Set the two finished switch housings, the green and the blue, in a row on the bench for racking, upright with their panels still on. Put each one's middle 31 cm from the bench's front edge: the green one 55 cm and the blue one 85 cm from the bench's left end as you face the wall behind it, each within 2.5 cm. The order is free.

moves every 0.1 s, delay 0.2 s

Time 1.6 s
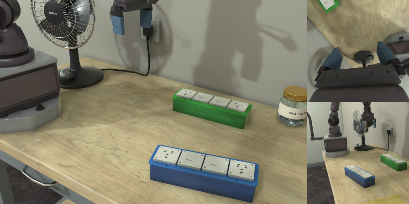C528 R487563481500600500431500428094e423475472

hold
R504502499
R510506498
R520513497500499500500
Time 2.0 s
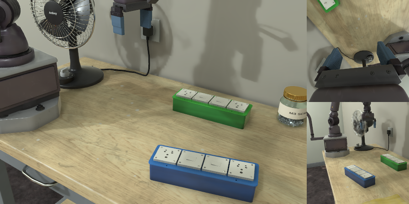C528 R487563481500600500431500428094e423475472

R532521495500497500500
R539526494500496500500
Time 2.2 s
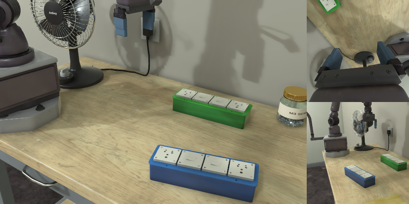C528 R490565481500600500431500428094e425476472

R541528493500495500500
R541530493500493500500
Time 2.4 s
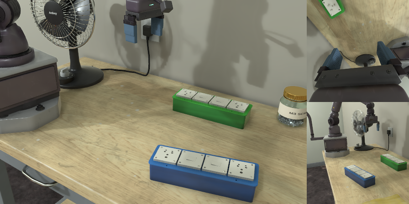C528 R497570479500600500433500426094e433479472

R541531493500492499500
R540532494500492499500
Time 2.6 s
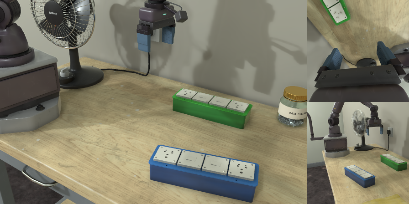C528 R506576478499600500436500423094e442484472

R539533494500492499500
R538535494500493500500
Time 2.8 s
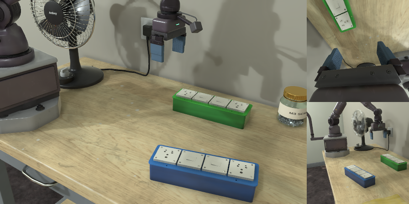C528 R515583476500600500440500420094e451491471

R537536494500494500500
R534535495500495499500
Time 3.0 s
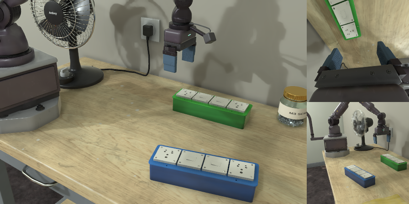C528 R523590475500600500445500416094e458499470

R529533496500497499500
R522526497
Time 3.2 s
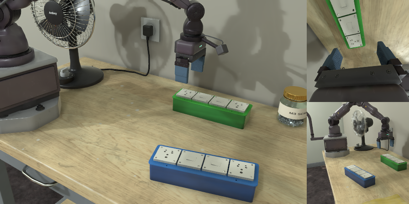C528 R531598474499600500449499414094e465509470

R515518497
R508510498
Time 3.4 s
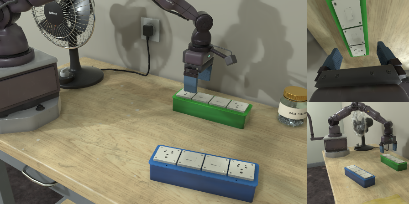C528 R536605473499600500450500413094e470518469

hold
hold
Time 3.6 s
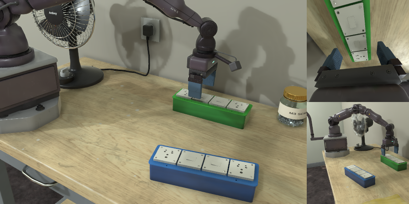C528 R539608472499600500450500413094e472525469

hold
hold
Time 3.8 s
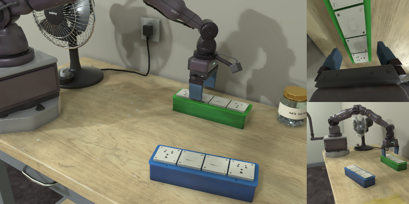C528 R539608472500600500450500413094e472526469

R502504499500499500473
R504509498
R503512498500500500500
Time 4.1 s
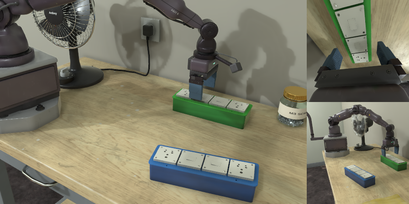C528 R539608472500600500450500413094e472526469

R501511500
R500507500
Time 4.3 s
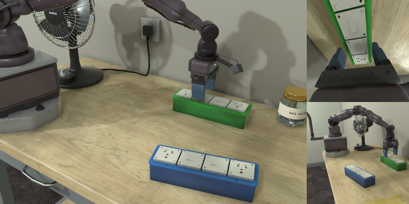C528 R540610472500600500451500413067e473528469

hold
hold
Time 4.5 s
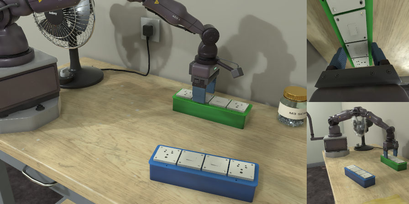C528 R540613472500600500450500413067e473530469

R500500500500500500480
hold
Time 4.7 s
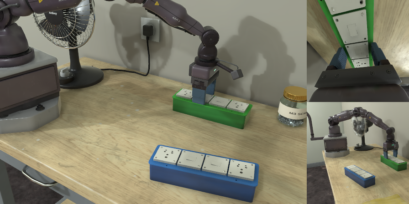C528 R540613472500600500450500413067e474530469

hold
hold
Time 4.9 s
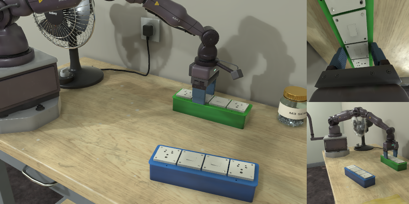C528 R540613472500600500450500413058e474530469

hold
R500500500500500500495
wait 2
R493500499
R485500498
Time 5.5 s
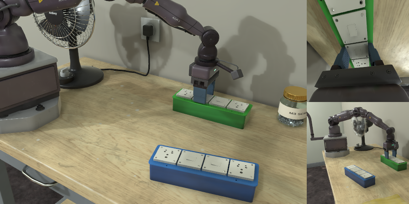C528 R540613472500600500450500413051e474531469

R474500495500501500500
R463500493
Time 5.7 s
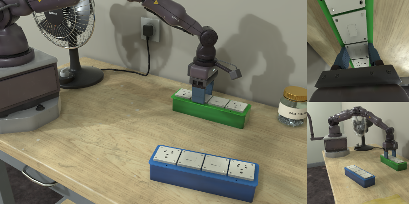C528 R539613472500600500450500413051e473529469

R455500492500502500500
R453500492
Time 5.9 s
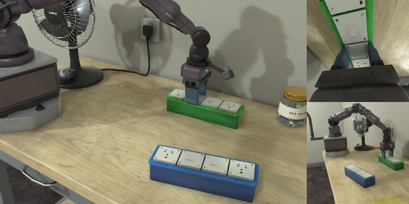C528 R532613470500600500450500414051e472523468

R452500492500502501500
R451500491500502501500
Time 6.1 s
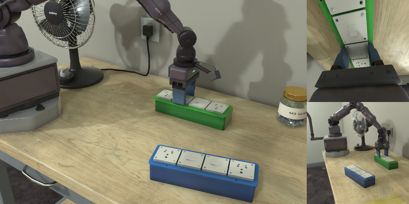C528 R523613469501600500449500414051e468515467

R451500491500502501500
R452500492
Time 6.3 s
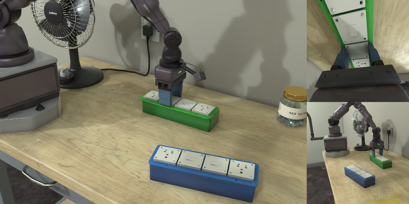C528 R512613467501600500448500415051e465508466

R456500493
R462500494
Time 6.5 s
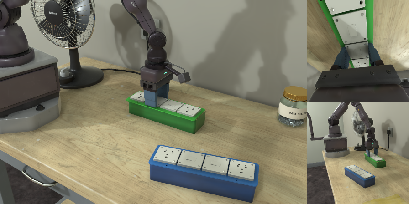C528 R502613465501600500446500416051e461503465

R472500495
R482500497
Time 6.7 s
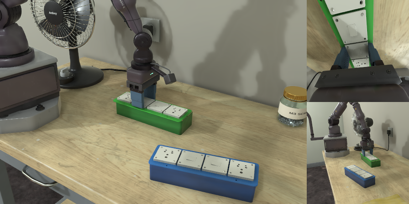C528 R493613464500600500446500416051e458499464

R492500499
hold
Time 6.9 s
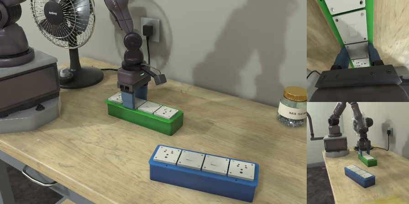C528 R488613463500600500447500416051e456497464

R500500500
hold
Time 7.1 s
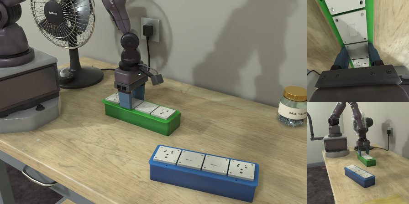C528 R486613463500600500447500415051e455496463

hold
R503500502
R505499503
R504499503
R502500501500500500516
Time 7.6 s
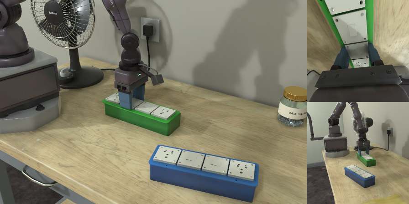C528 R487613463500600500446500416051e455496464

hold
hold
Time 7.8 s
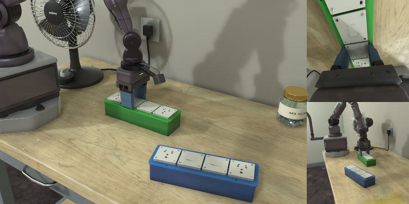C528 R488613463500600500447500416051e456496464

hold
hold
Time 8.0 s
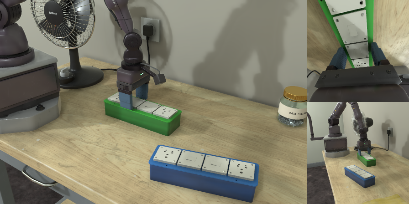C528 R488613463500600500446500416067e456497464

hold
R500491500500500500527
R501483497
R506481483
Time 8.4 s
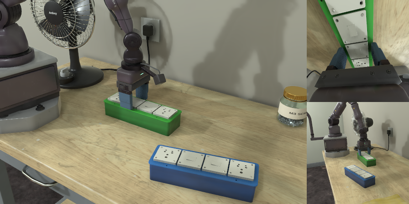C528 R488613463500600500446500416067e456497464

R511484467500498500500
R515490456500496500500
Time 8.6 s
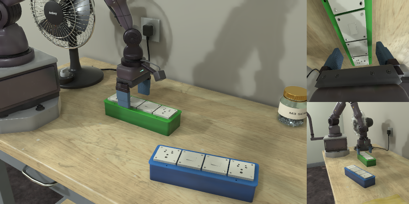C528 R488610463500600500447500416094e453494464

R517497451500495500500
R517500449500494500500
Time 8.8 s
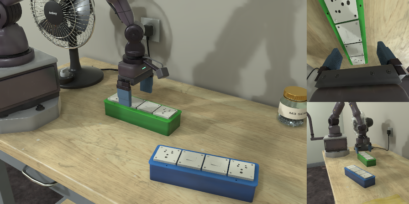C528 R490606456500600500447500415094e452493460

R517501448500492500500
R517500448500492499500
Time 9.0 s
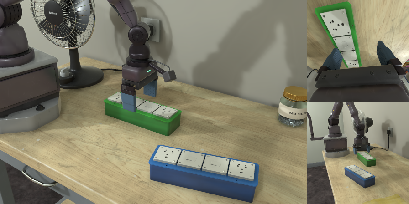C528 R494605446500600500451500413094e452495453

R518500449500492499500
R518500450499493500500
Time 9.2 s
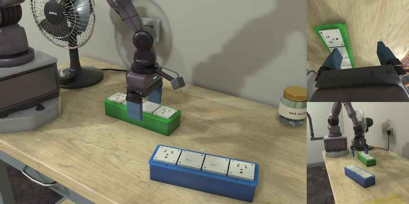C528 R497605435499600500456500410094e452498447

R517501450499493500500
R516502453500495500500
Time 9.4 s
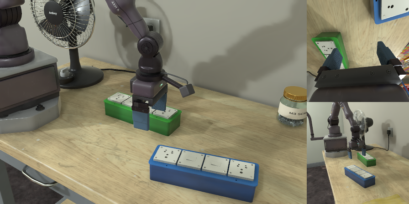C528 R501605424500600501461501408094e453502440

R514504458500497500500
R510506471
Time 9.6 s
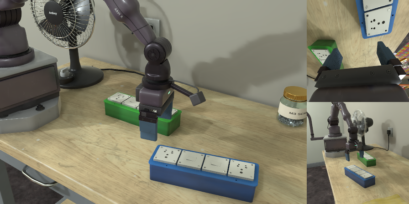C528 R505605413500600500466500406094e454507435

R505508484
R503506494
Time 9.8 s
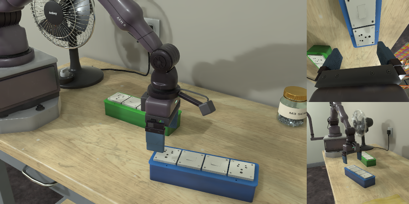C528 R508606404499600500468500405094e455512430

R501502498
hold
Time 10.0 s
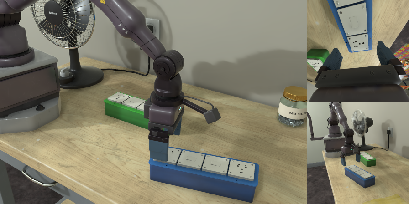C528 R509608400500600500469500405094e455516429

hold
R500505500500500500473
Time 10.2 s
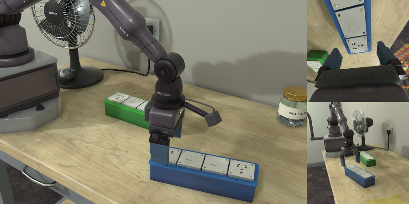C528 R510608399500600500469500405094e455517428

R500511500
R500513500
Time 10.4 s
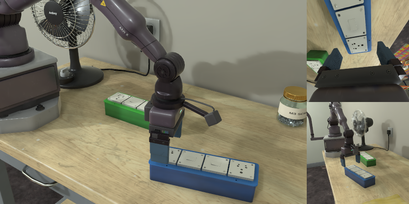C528 R510608399500600500469500405094e455516428

R500510500
R500506500
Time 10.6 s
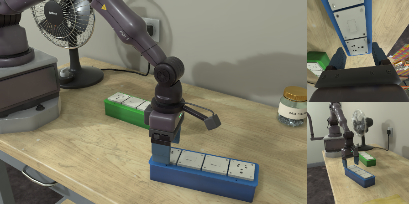C528 R509611399500600500469500405067e456518428

hold
hold
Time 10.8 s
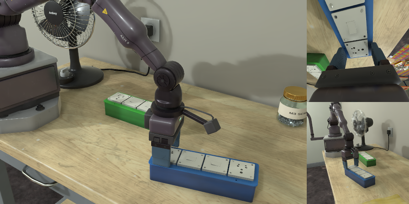C528 R509613399500600500469500405067e456519428

R500500500500500500480
hold
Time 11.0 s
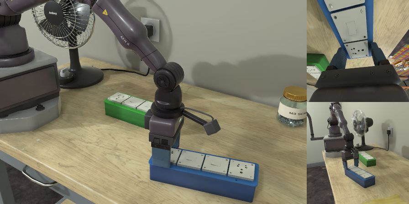C528 R510613399500600500469500405067e457520428

hold
hold
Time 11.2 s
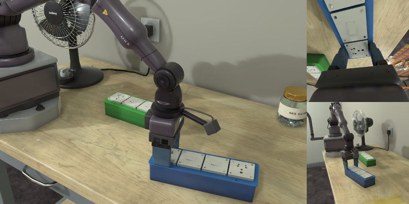C528 R510613399500600500469500405052e457520428

hold
R500500500500500500495
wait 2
R504500505
R510500511500501500500
R519500521500504500500
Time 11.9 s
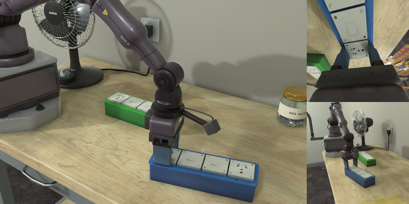C528 R510613399500600500469500405051e457520428

R525500529500508499500
R530500534500510499500
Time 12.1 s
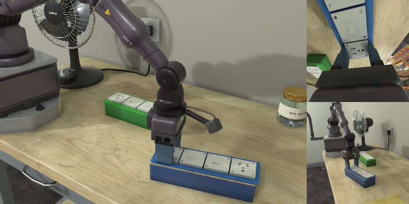C528 R511613401500600500468500405051e458520429

R532500535500511499500
R532500536500511500500
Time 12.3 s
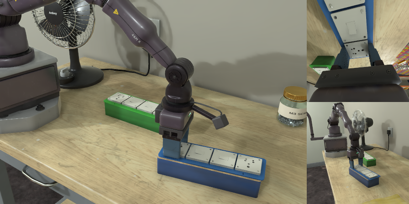C528 R517613408500600500463500407051e461521433

R532500535500510500500
R531500532500506499500
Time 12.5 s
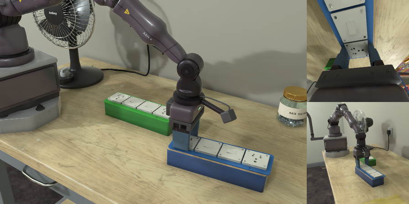C528 R523613415500600500455500411051e464524438

R527500528500502499500
R520500520
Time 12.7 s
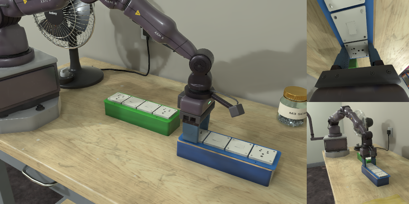C528 R530613423499600500448500415051e468528443

R513500512
R506500506
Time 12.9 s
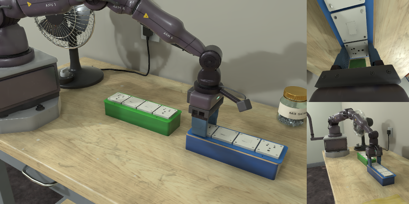C528 R536613429500600500446500416051e470533446

hold
hold
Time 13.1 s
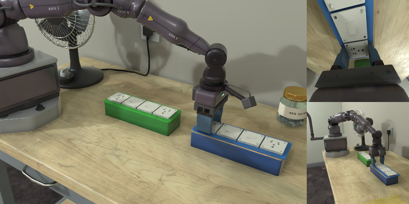C528 R539613432500600500446500416051e472536448

hold
hold
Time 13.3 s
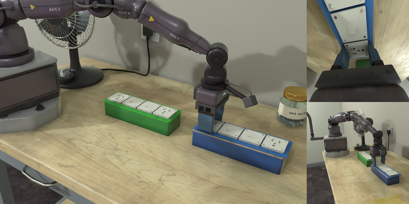C528 R540613432500600500447500415051e472536449

R500500499
R501500498
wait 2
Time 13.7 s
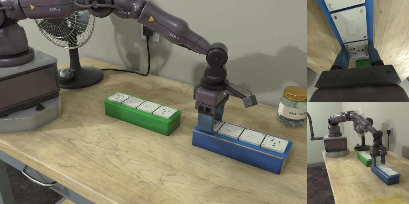C528 R539613432500600500447500415051e472536449

hold
R497500498500501500500
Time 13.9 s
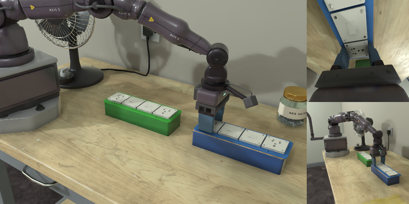C528 R540613432500600500447500415051e472537448

R495499497
hold
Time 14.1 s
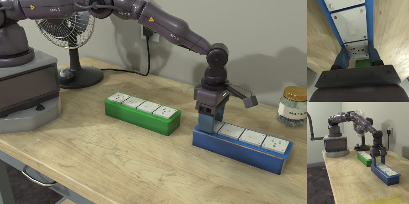C528 R540613432500600500447500415051e472537448

R499500500500500500516
R500500500
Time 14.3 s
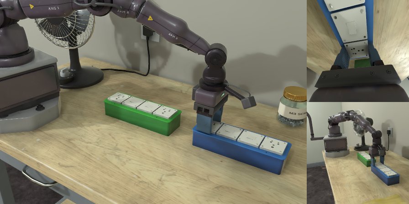C528 R538613431500600500446500416051e471535448

hold
hold
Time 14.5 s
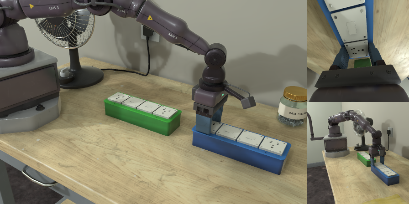C528 R538613431500600500446500416066e471535448

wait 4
R500500501
hold
hold
hold
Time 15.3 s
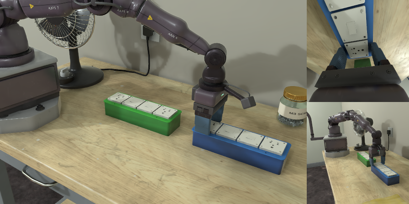C528 R538613431500600500446500416067e471535448

R500494500500500500527
R499486500
R497476501
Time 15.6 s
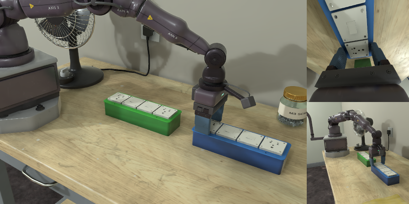C528 R538613431500600500446500416067e471535448

R493468502
R490467503
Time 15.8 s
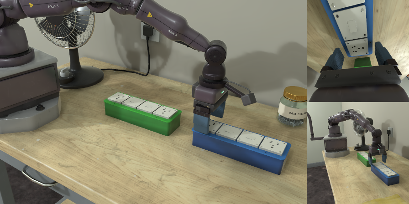C528 R538610431500600500446500416094e471533448

R488472503
R490481503500500500500
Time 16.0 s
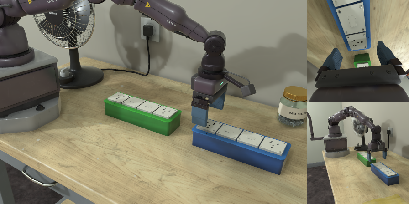C528 R537604432500600500446500416094e469526448

R493488502
R496495501
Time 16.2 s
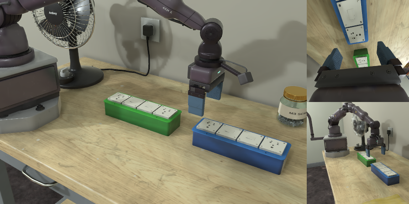C528 R534598433500600500446500416094e467519449

hold
hold
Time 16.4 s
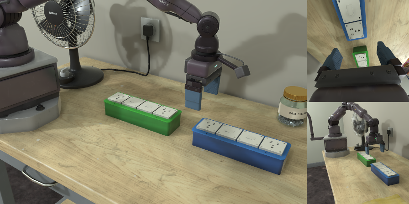C528 R533595433500600500446500416094e466516449

hold
hold
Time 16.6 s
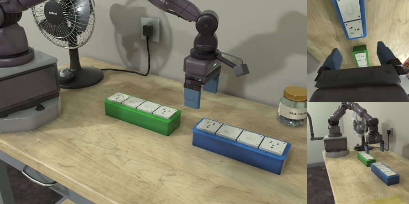C528 R532594433500600500446500416094e465515449

hold
hold
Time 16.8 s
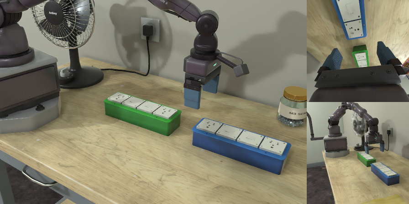C528 R532594433500600500446500416094e465515449

hold
hold
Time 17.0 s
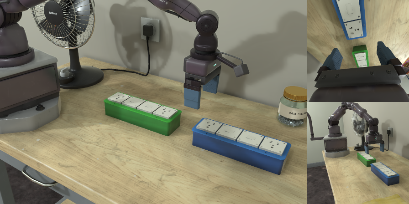C528 R532594433500600500446500416094e465515449

hold
hold
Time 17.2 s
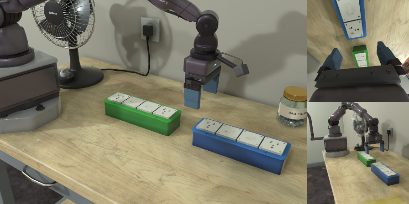C528 R532594433500600500446500416094e465515449

done
